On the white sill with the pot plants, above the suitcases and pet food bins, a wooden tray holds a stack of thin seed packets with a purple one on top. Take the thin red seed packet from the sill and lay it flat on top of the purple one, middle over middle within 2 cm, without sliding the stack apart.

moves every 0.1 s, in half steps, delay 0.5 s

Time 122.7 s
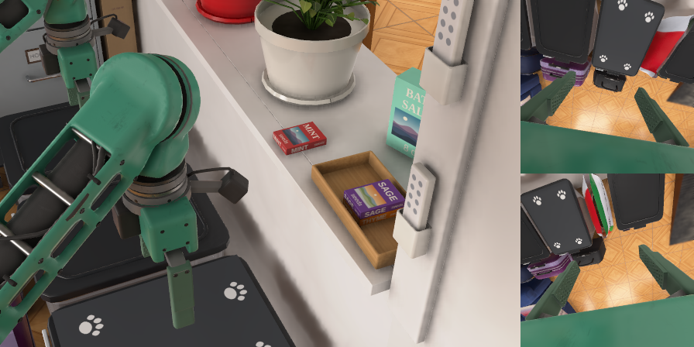C540 R475656388500600500540500408104e415628324 L433667484500600500540500408104e365634426

hold
B500502496
B499506485
B499512470
B499518456
B499524443
B499527434
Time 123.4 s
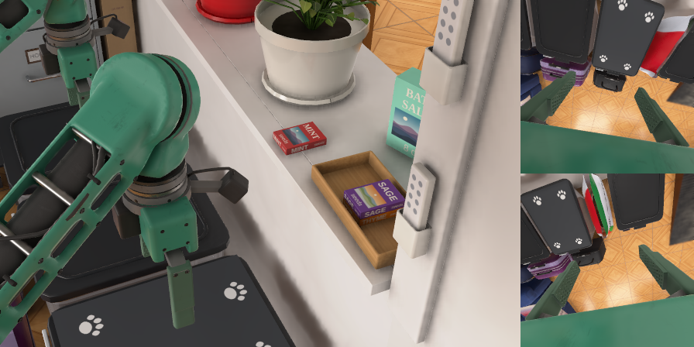C540 R475656388500600500539500408104e415628324 L433668484500600500540500408104e365634426

B499530428
B499531424
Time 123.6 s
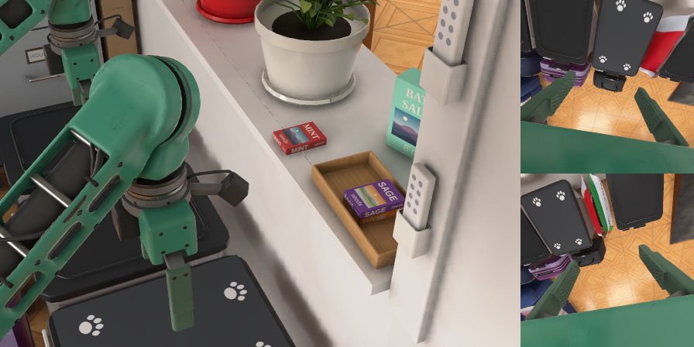C540 R475656386500600500536500407104e412628325 L437668484500600500536500407104e366634429

B499531425
B499529428
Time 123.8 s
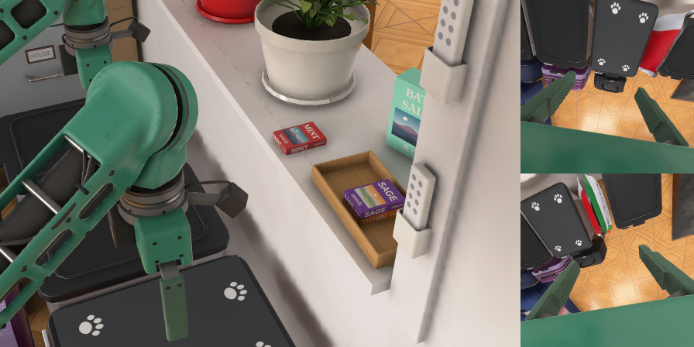C540 R474656383500600500528500404104e407628326 L444668483500600500528500404104e369634434

B499526436
B499522445
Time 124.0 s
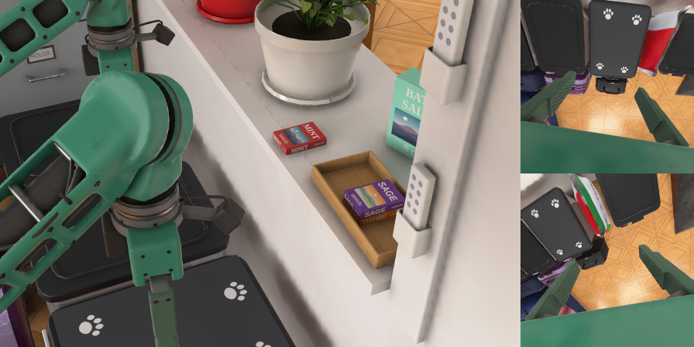C540 R473656378500600500518500402104e401629329 L453668481500600500518500402104e374634440

B499517459
B499511473
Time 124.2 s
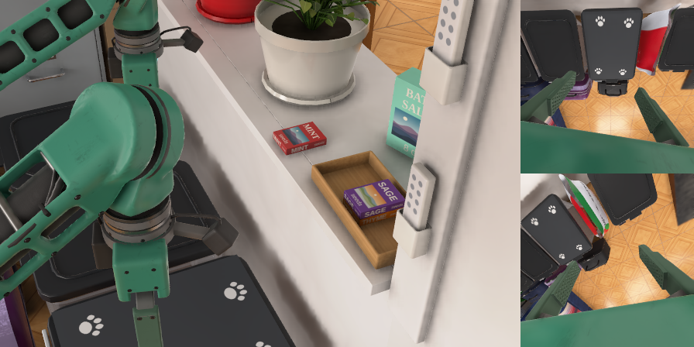C540 R471656373500600500507500400104e394629332 L463668478500600500507500400104e380634445

B499505488
hold
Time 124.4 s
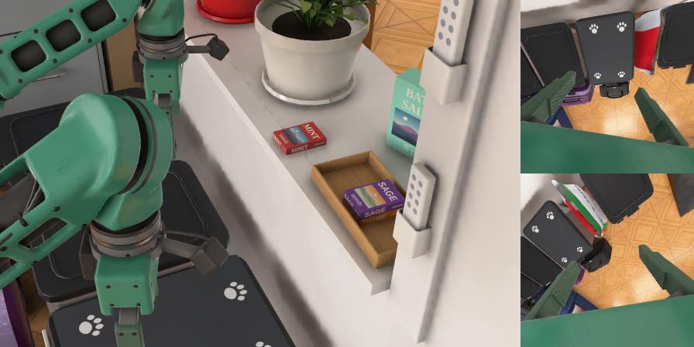C540 R469656369500600500498500400104e388629336 L471668474500600500498500400104e385634450

hold
hold
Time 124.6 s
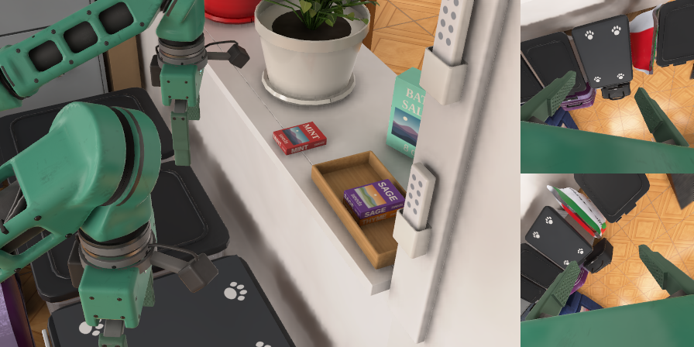C540 R468656367500600500491500400104e385629339 L477667471500600500491500400104e389634453

hold
L509502511501496497500
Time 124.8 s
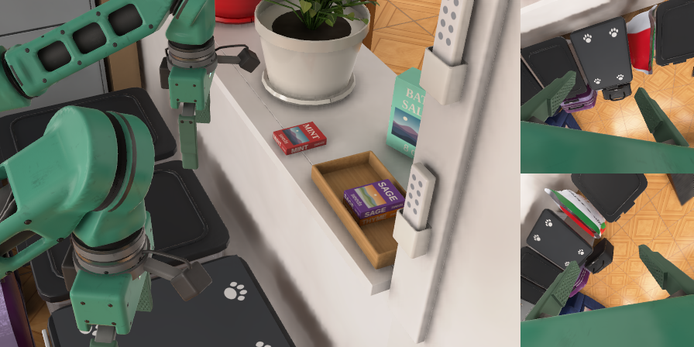C540 R467656366500600500489500401104e383628340 L479667470500600500489500401104e390634454

L519506524501490495500
L533512545500486493500
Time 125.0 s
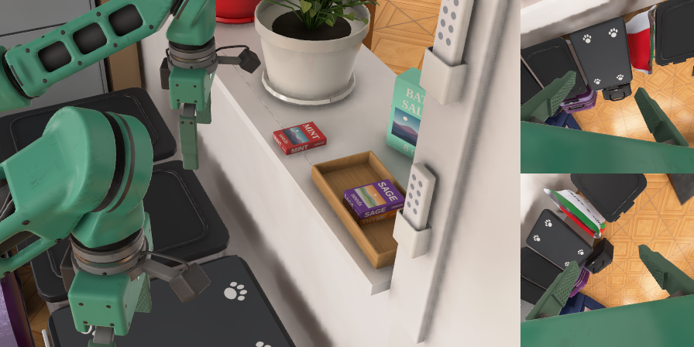C540 R467656366500600500489500401104e383628340 L478668470500600500489500401104e390634453

L545516566502484492500
L555520579501482490500
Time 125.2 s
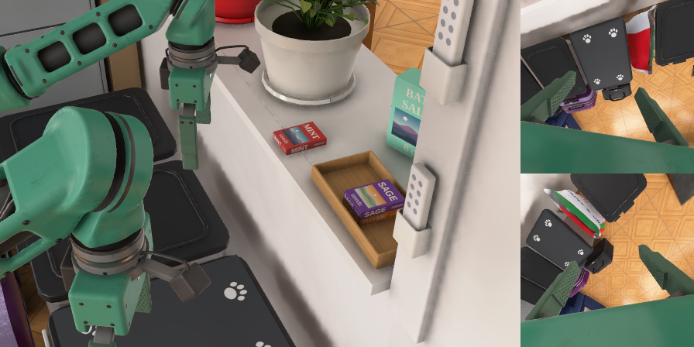C540 R467656366500600500489500401104e383628340 L478668470500600500489500401104e390634453

L562522587501480490470
L564522590502478487500
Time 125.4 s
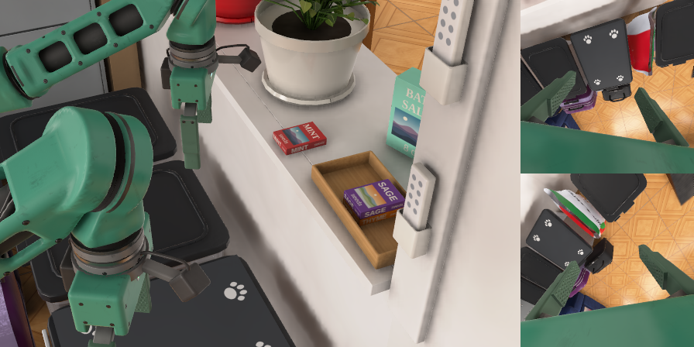C540 R467656366500600500489500401104e383628340 L480668472502600500492501400104e391635454

L566522594504478486500
L563522593504478486500
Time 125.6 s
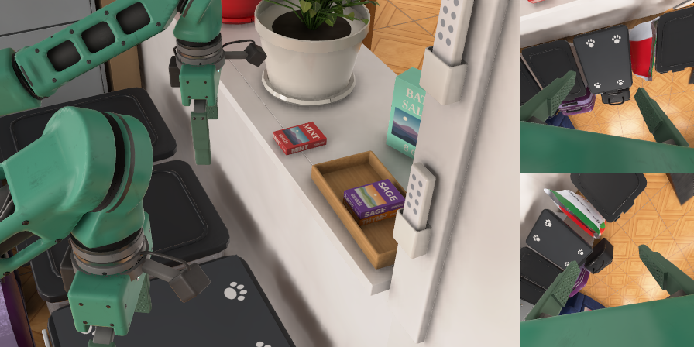C540 R467656366500600500489500401104e383628340 L484670478504600501498501400104e395637456

L566524594502478487500
L565528592502478487500
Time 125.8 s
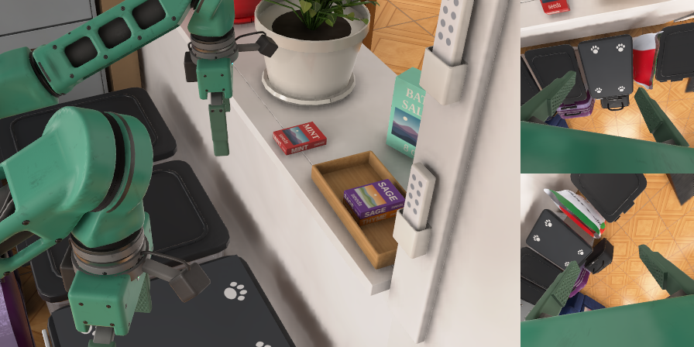C540 R467656366500600500489500401104e383628340 L490672487507600501504501400104e400638459

L564536586504480486500
L556550572505482488500
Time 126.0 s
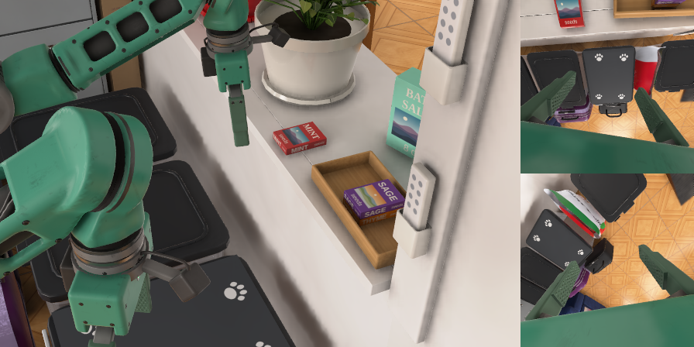C540 R467656366500600500489500401104e383629340 L497674496511599503512501401101e406639462

L547562556503482489500
L536562534501484490500
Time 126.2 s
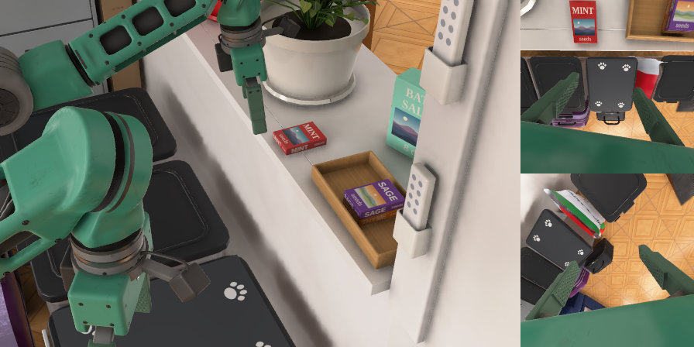C540 R467656366500600500489500401104e383629340 L504677505515599504520501402084e411639466

L525556520502488492500
L514544508
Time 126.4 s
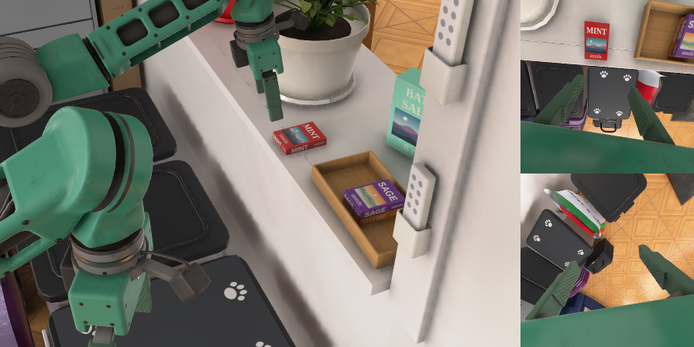C540 R467656366500600500489500401104e383629340 L510680514518598506527501404074e416639470

L506530503501498497500
L504514502
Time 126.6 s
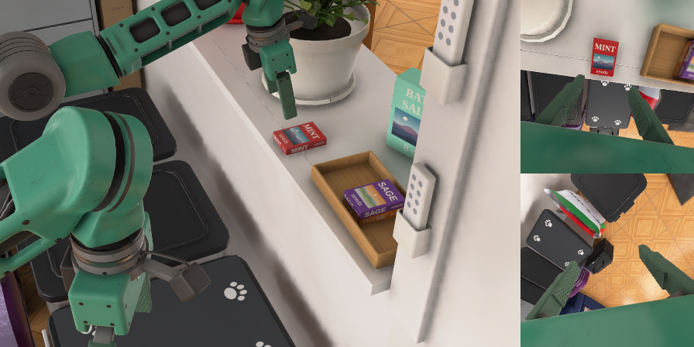C540 R467656366500600500489500401104e383629340 L515686521521598508533501406074e419638473

hold
hold
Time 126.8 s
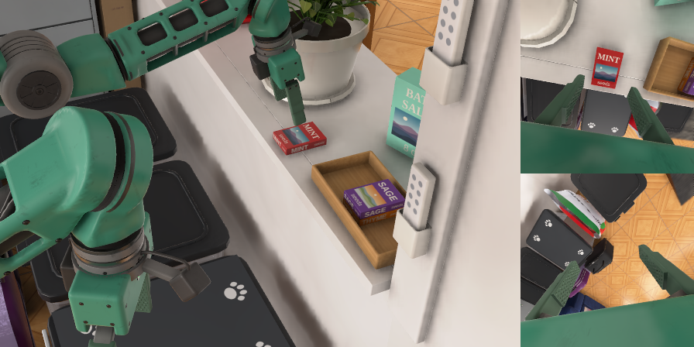C540 R467656366500600500489500401104e383628340 L518692523523597509538500407074e420639474

hold
L503510501
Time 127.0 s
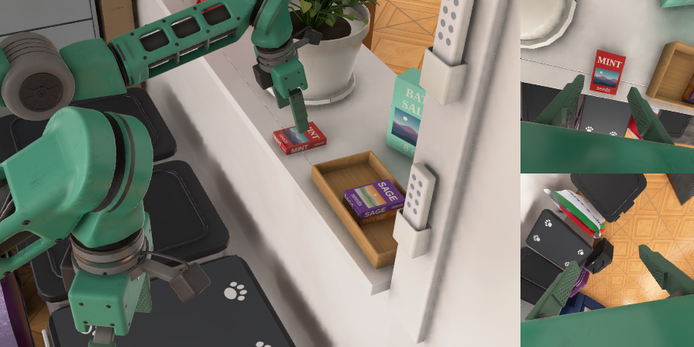C540 R467656366500600500489500401104e383628340 L519695523523597510538500408074e420640474

L506522503
L510536506500498500500
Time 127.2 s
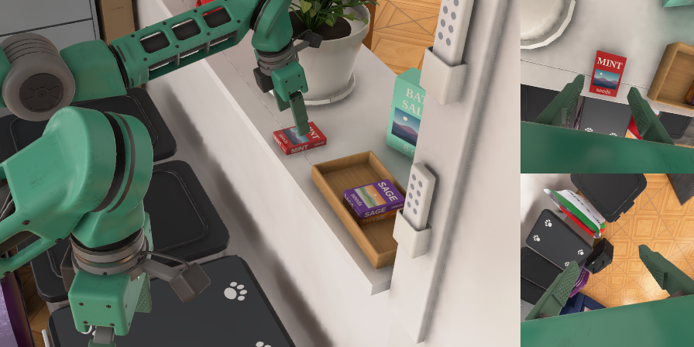C540 R467656366500600500489500401104e383628340 L519696523524597510538500408074e420640474

L513542506
L512540505
L509532504
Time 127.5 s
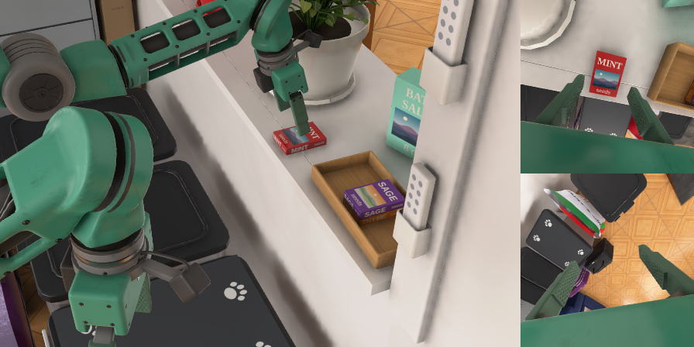C540 R467656366500600500489500401104e383628340 L519696523524597510538500408074e420640474

L506522503
L504514502
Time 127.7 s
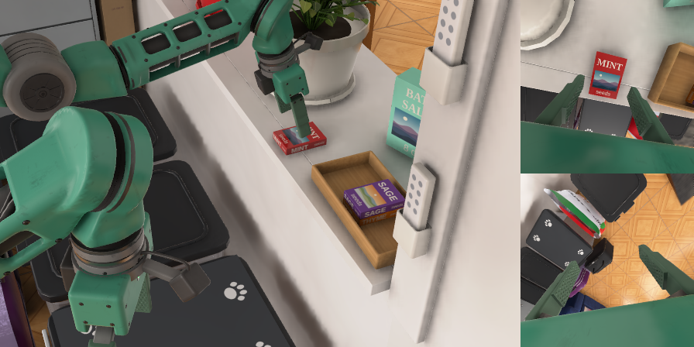C540 R467656366500600500489500401104e383628340 L520699524524597510539500408074e421640474

L501508502
hold
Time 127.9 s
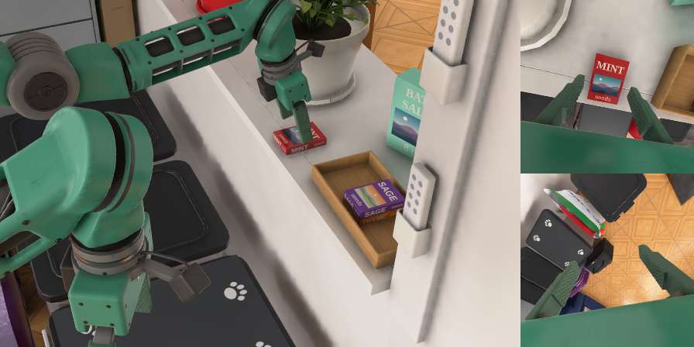C540 R467656366500600500489500401104e383628340 L521704524524597510539500408074e422640475

hold
hold
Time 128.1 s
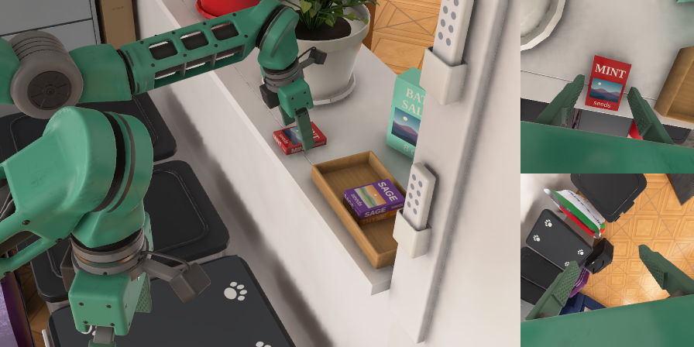C540 R467656366500600500489500401104e383628340 L522707525523597510539500408074e423640475

L500500500500500500478
hold
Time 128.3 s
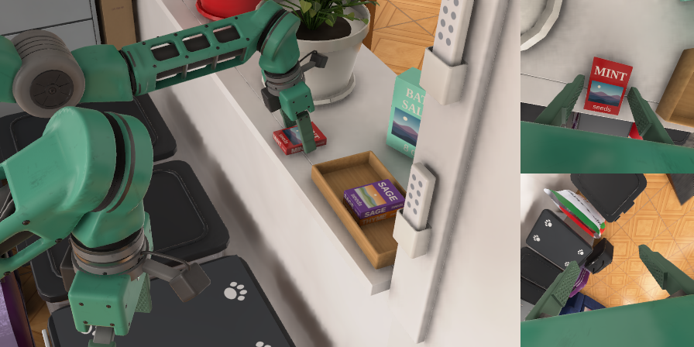C540 R467656366500600500489500401104e383628340 L522708525524597510539500408074e423640475

hold
hold
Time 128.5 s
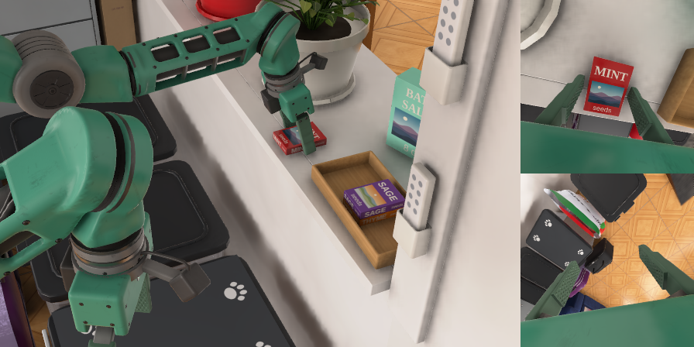C540 R467656366500600500489500401104e383628340 L522708525524597510539500408074e423640475

hold
hold
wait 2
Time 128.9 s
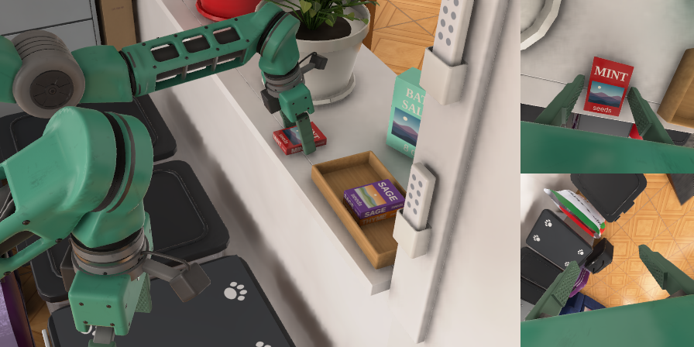C540 R467656366500600500489500401104e383628340 L522708525524597510539500408073e423640475

L500492500
L500478500500500500490
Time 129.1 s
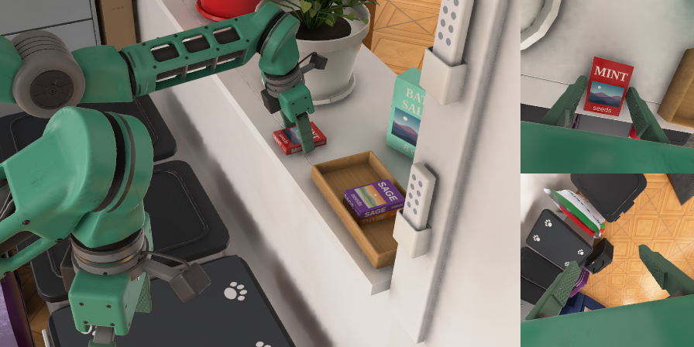C540 R467656366500600500489500401104e383628340 L522708525524597510539500408060e423640475

L502456499
L504438495
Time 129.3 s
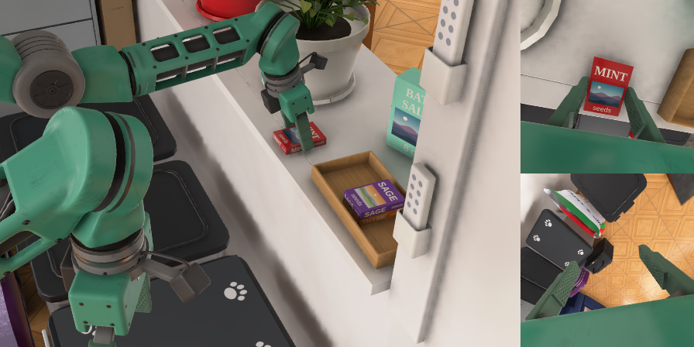C540 R467656366500600500489500401104e383628340 L522708525524597510539500408058e423640475

L512434484
L519448466
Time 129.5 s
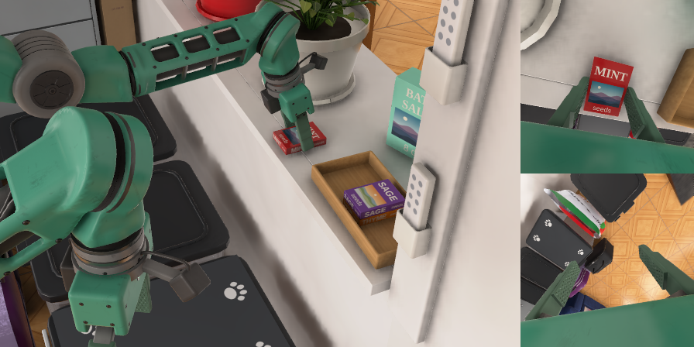C540 R467656366500600500489500401104e383628340 L522708525524597510539500408058e423640475

L532468444
L545486423500502500500
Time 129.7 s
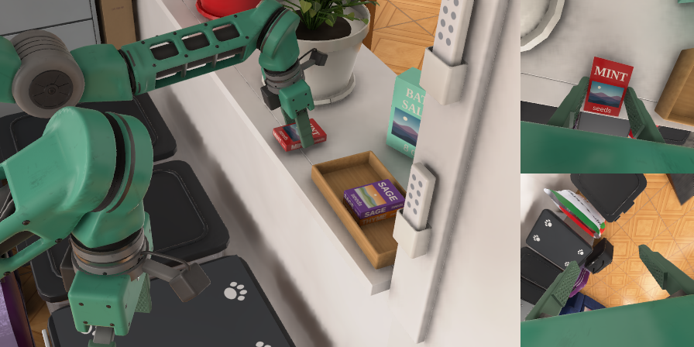C540 R467656366500600500489500401104e383628340 L522704525524597510539500408058e423639475

L553498409
L557502402500502500500
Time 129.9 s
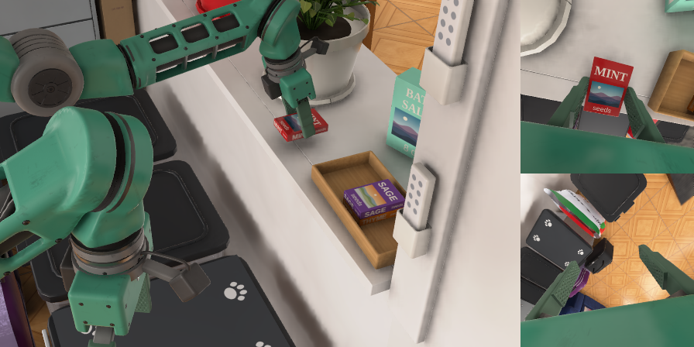C540 R467656366500600500489500401104e383628340 L523697524524597510539500408058e423638475

L558500401500502500500
L558500404500504500500e537474467
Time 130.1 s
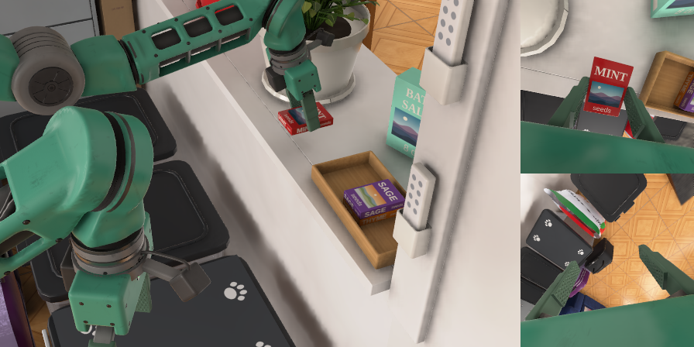C540 R467656366500600500489500401104e383628340 L526693519524597510539500408058e425637473

L555500408e538470469
L553500409e538468469
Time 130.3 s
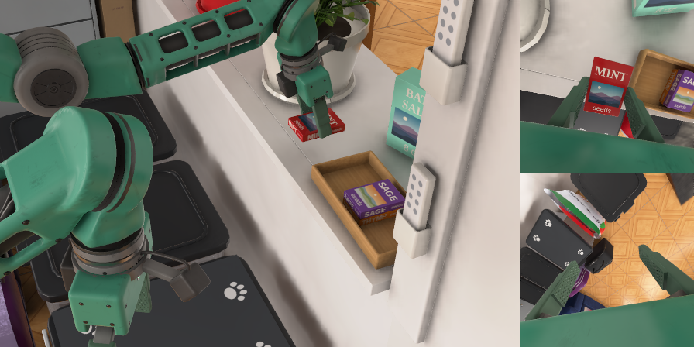C540 R467656366500600500489500401104e383628340 L531693510524597510539500408058e428636470

L548504419499502498500e537472472
L540508433
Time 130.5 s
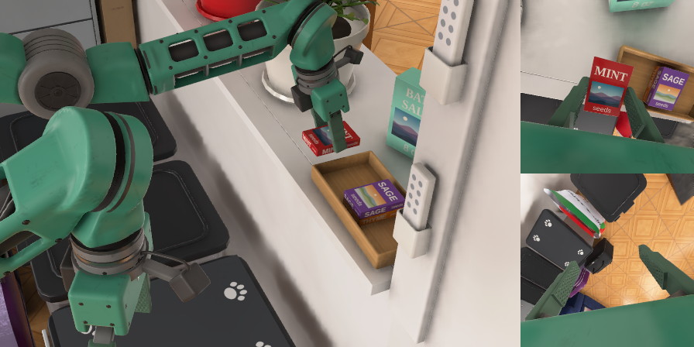C540 R467656366500600500489500401104e383628340 L537693499524597510538500408058e431635467

L525514455
L514518476
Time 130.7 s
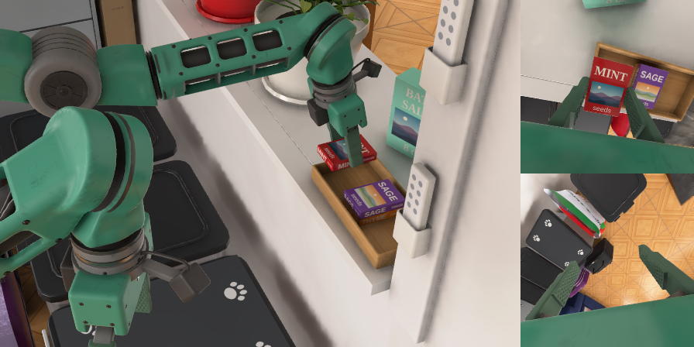C540 R467656366500600500489500401104e383628340 L543693490524597510537501407058e436631464

L505516493
L502508499
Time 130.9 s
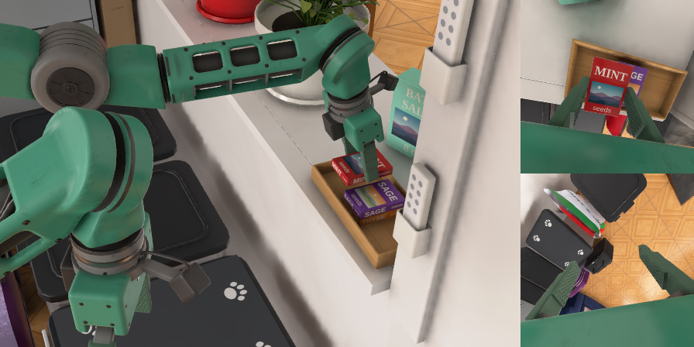C540 R467656366500600500489500401104e383628340 L548693481524597510536500407058e440628461

hold
hold
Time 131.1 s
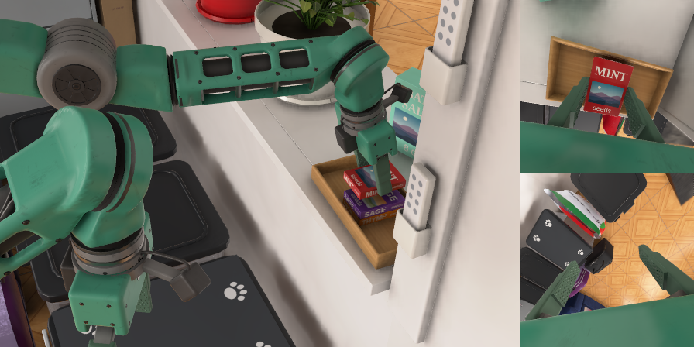C540 R467656366500600500489500401104e383628340 L551694476524597509536500407058e442626459

L500502500
L500506500
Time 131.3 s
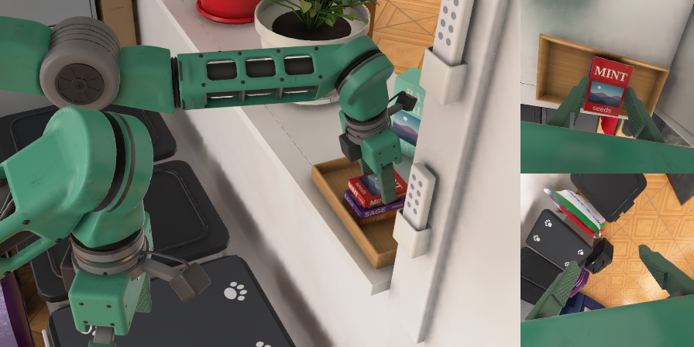C540 R467656366500600500489500401104e383628340 L552696475524597509536500407058e443626458

L500508500
L500510500
L500508500
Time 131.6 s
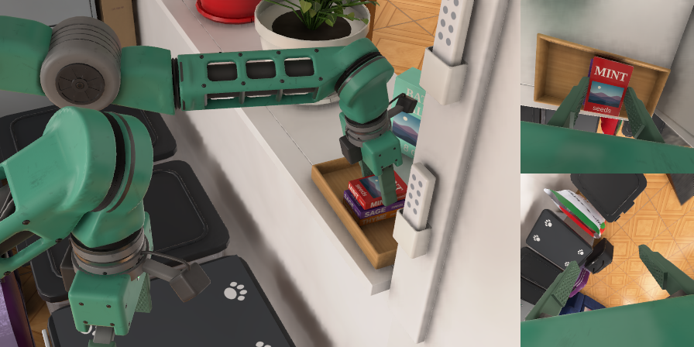C540 R467656366500600500489500401104e383628340 L552697475524597509536500407058e443626458

L500508500
L500508500
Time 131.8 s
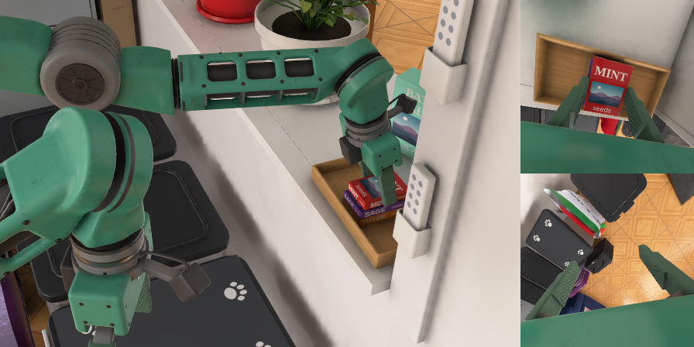C540 R467656366500600500489500401104e383628340 L552697475524597509536500407058e443626458

L500500500
hold
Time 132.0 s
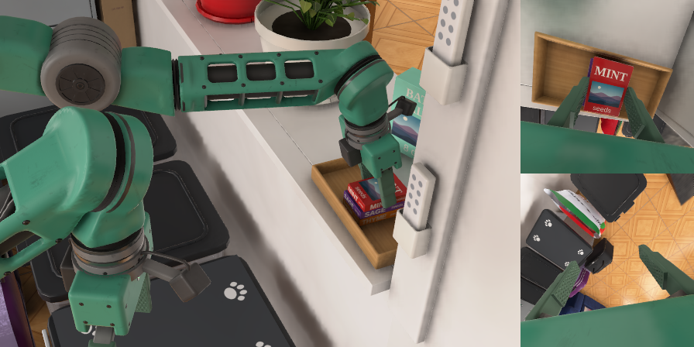C540 R467656366500600500489500401104e383628340 L552698475524597509536500407058e443626458

hold
hold
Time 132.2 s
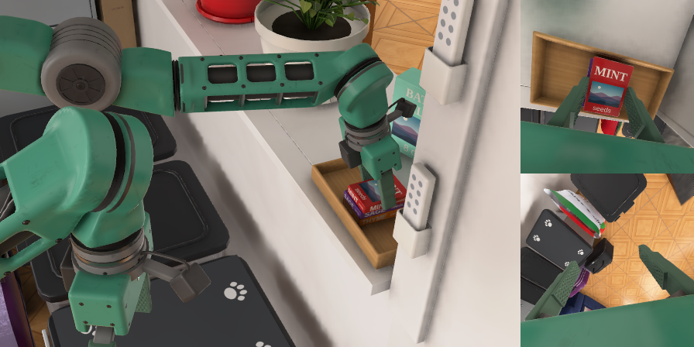C540 R467656366500600500489500401104e383628340 L552699475524597509536500407058e443626458

hold
hold
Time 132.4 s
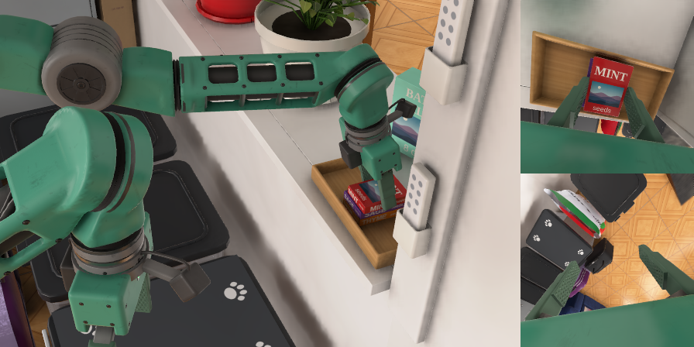C540 R467656366500600500489500401104e383628340 L552699475524597509536500407058e443626458

L500500500500500500514
hold
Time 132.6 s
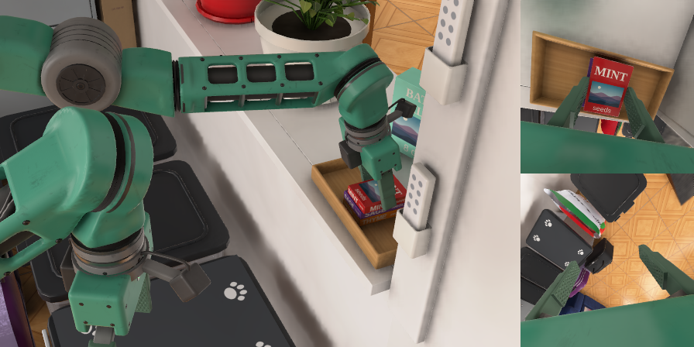C540 R467656366500600500489500401104e383628340 L552699475524597509536500407058e443626458

hold
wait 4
L498494501
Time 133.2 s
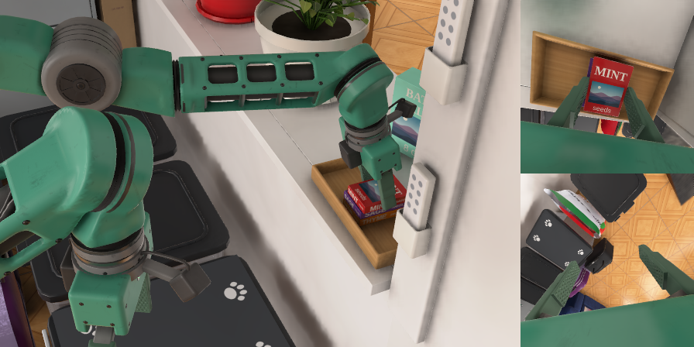C540 R467656366500600500489500401104e383628340 L552699475524597509536500407060e443626458

L496486500500500500532
L491470496
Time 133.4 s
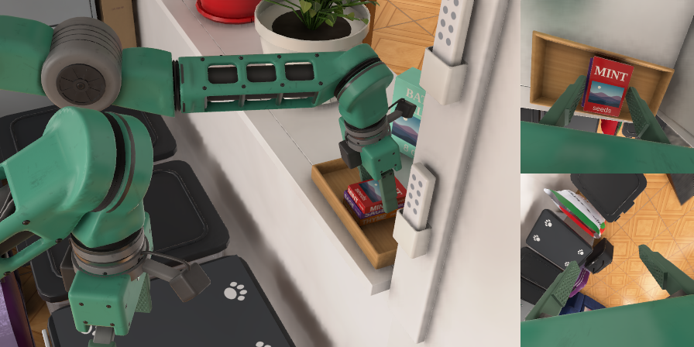C540 R467656366500600500489500401104e383628340 L552699475524597509536500407072e443626458

L484454493
L470440488
L452436481501500502500
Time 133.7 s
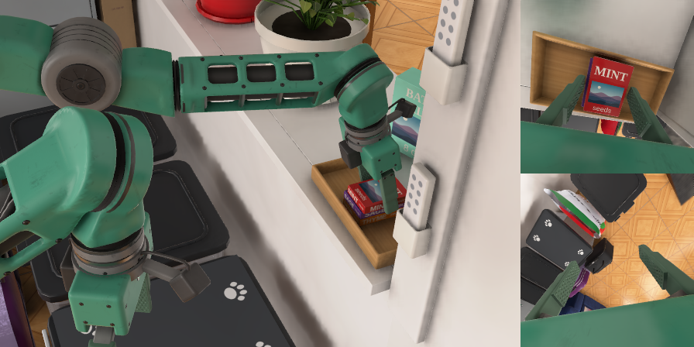C540 R467656366500600500489500401104e383628340 L552699475524597509536500407072e443626458

L440442477
L439450475
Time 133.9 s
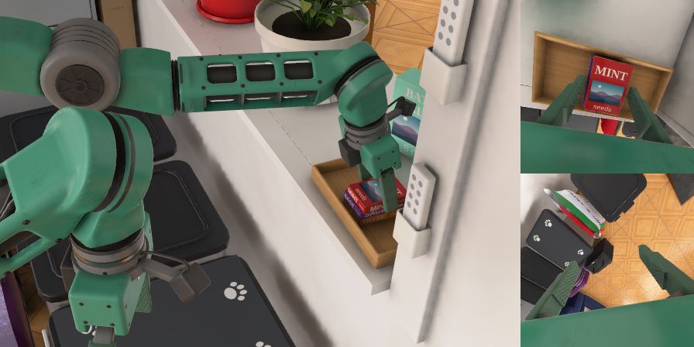C540 R467656366500600500489500401104e383628340 L551697475524597509536500407072e442627458

L450464481
L464476486
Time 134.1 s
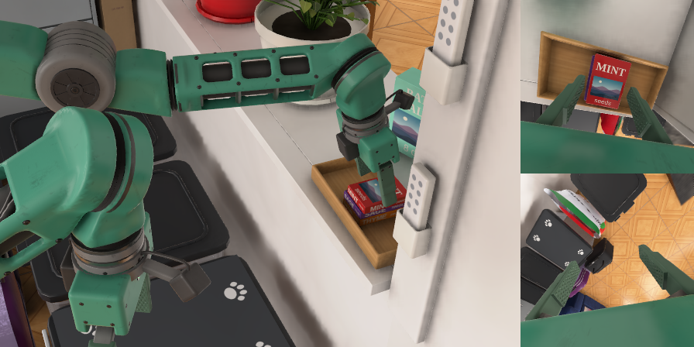C540 R467656366500600500489500401104e383628340 L549691474525596509536500407074e438629457

L480488493
L494494497
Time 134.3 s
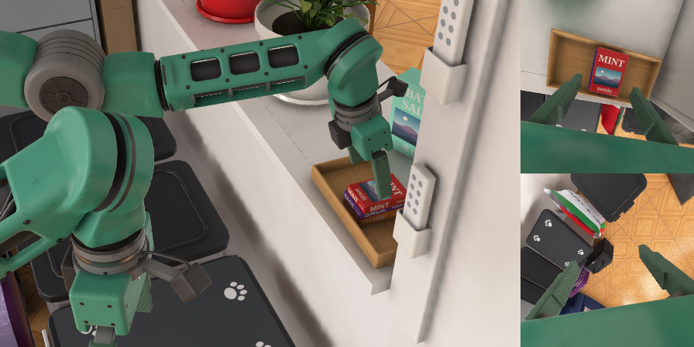C540 R467656366500600500489500401104e383628340 L544685472525596510536500407091e433632456

hold
L500500500500500500500
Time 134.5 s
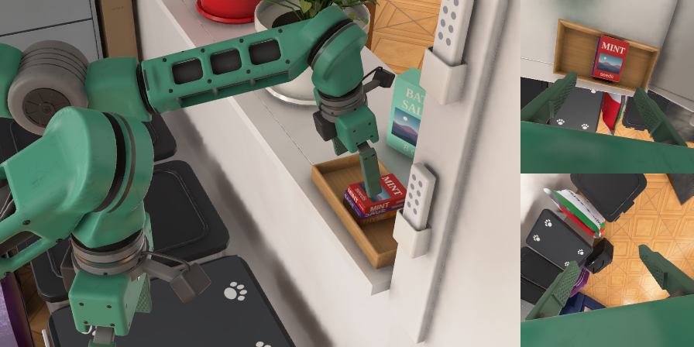C540 R467656366500600500489500401104e383628340 L538680469525596510536500407104e429635455

L500500500
hold
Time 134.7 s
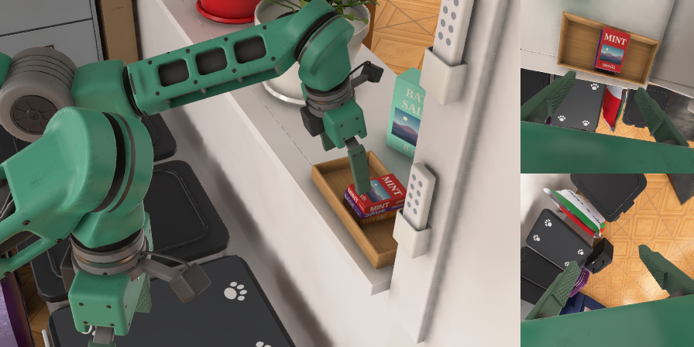C540 R467656366500600500489500401104e383628340 L535678468525596510536500407104e427636455

hold
hold
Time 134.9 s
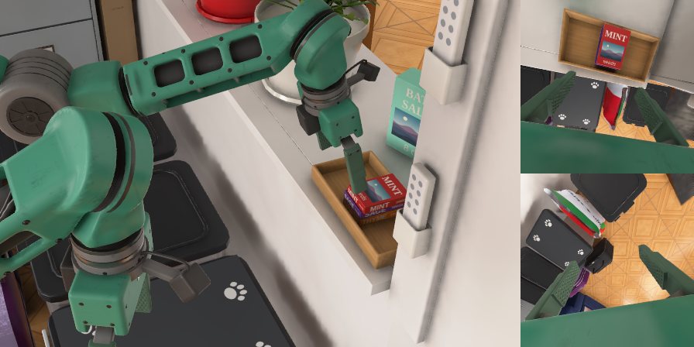C540 R467656366500600500489500401104e383628340 L534677468524597510536500407104e427636455

hold
hold
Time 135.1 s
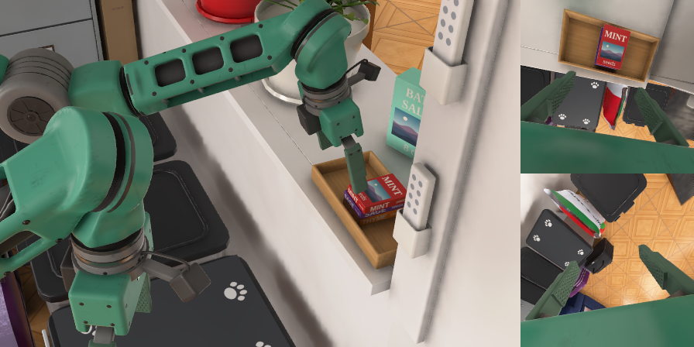C540 R467656366500600500489500401104e383628340 L534678468524597510536500407104e427636455

hold
hold
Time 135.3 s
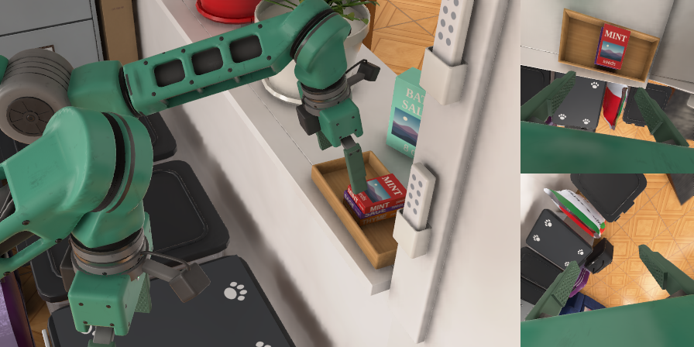C540 R467656366500600500489500401104e383628340 L534677468524597510536500407104e427636455

hold
hold
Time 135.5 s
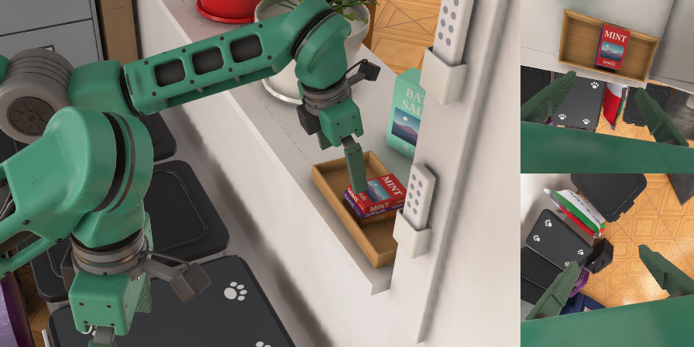C540 R467656366500600500489500401104e383628340 L534677468524597510536500407104e427636455

hold
hold
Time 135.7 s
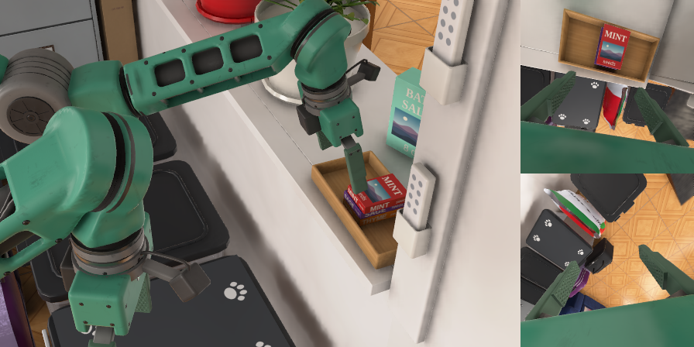C540 R467656366500600500489500401104e383628340 L534677468524597510536500407104e427636455

hold
hold
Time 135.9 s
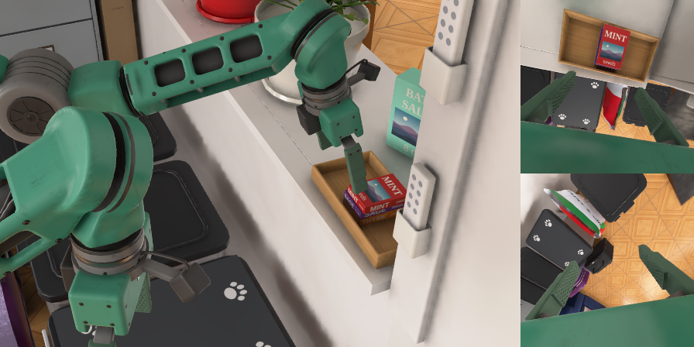C540 R467656366500600500489500401104e383628340 L534677468524597510536500407104e427636455

hold
hold
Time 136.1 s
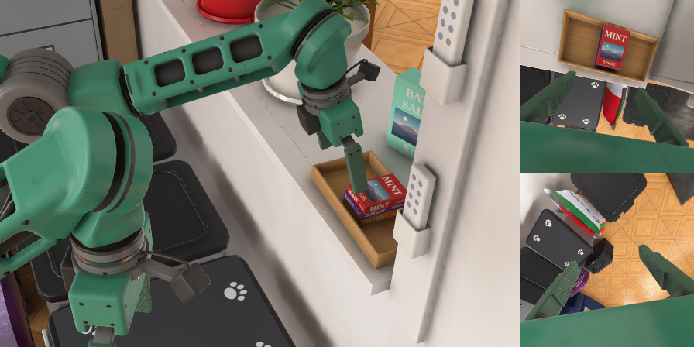C540 R467656366500600500489500401104e383628340 L534677468524597510536500407104e427636455

done
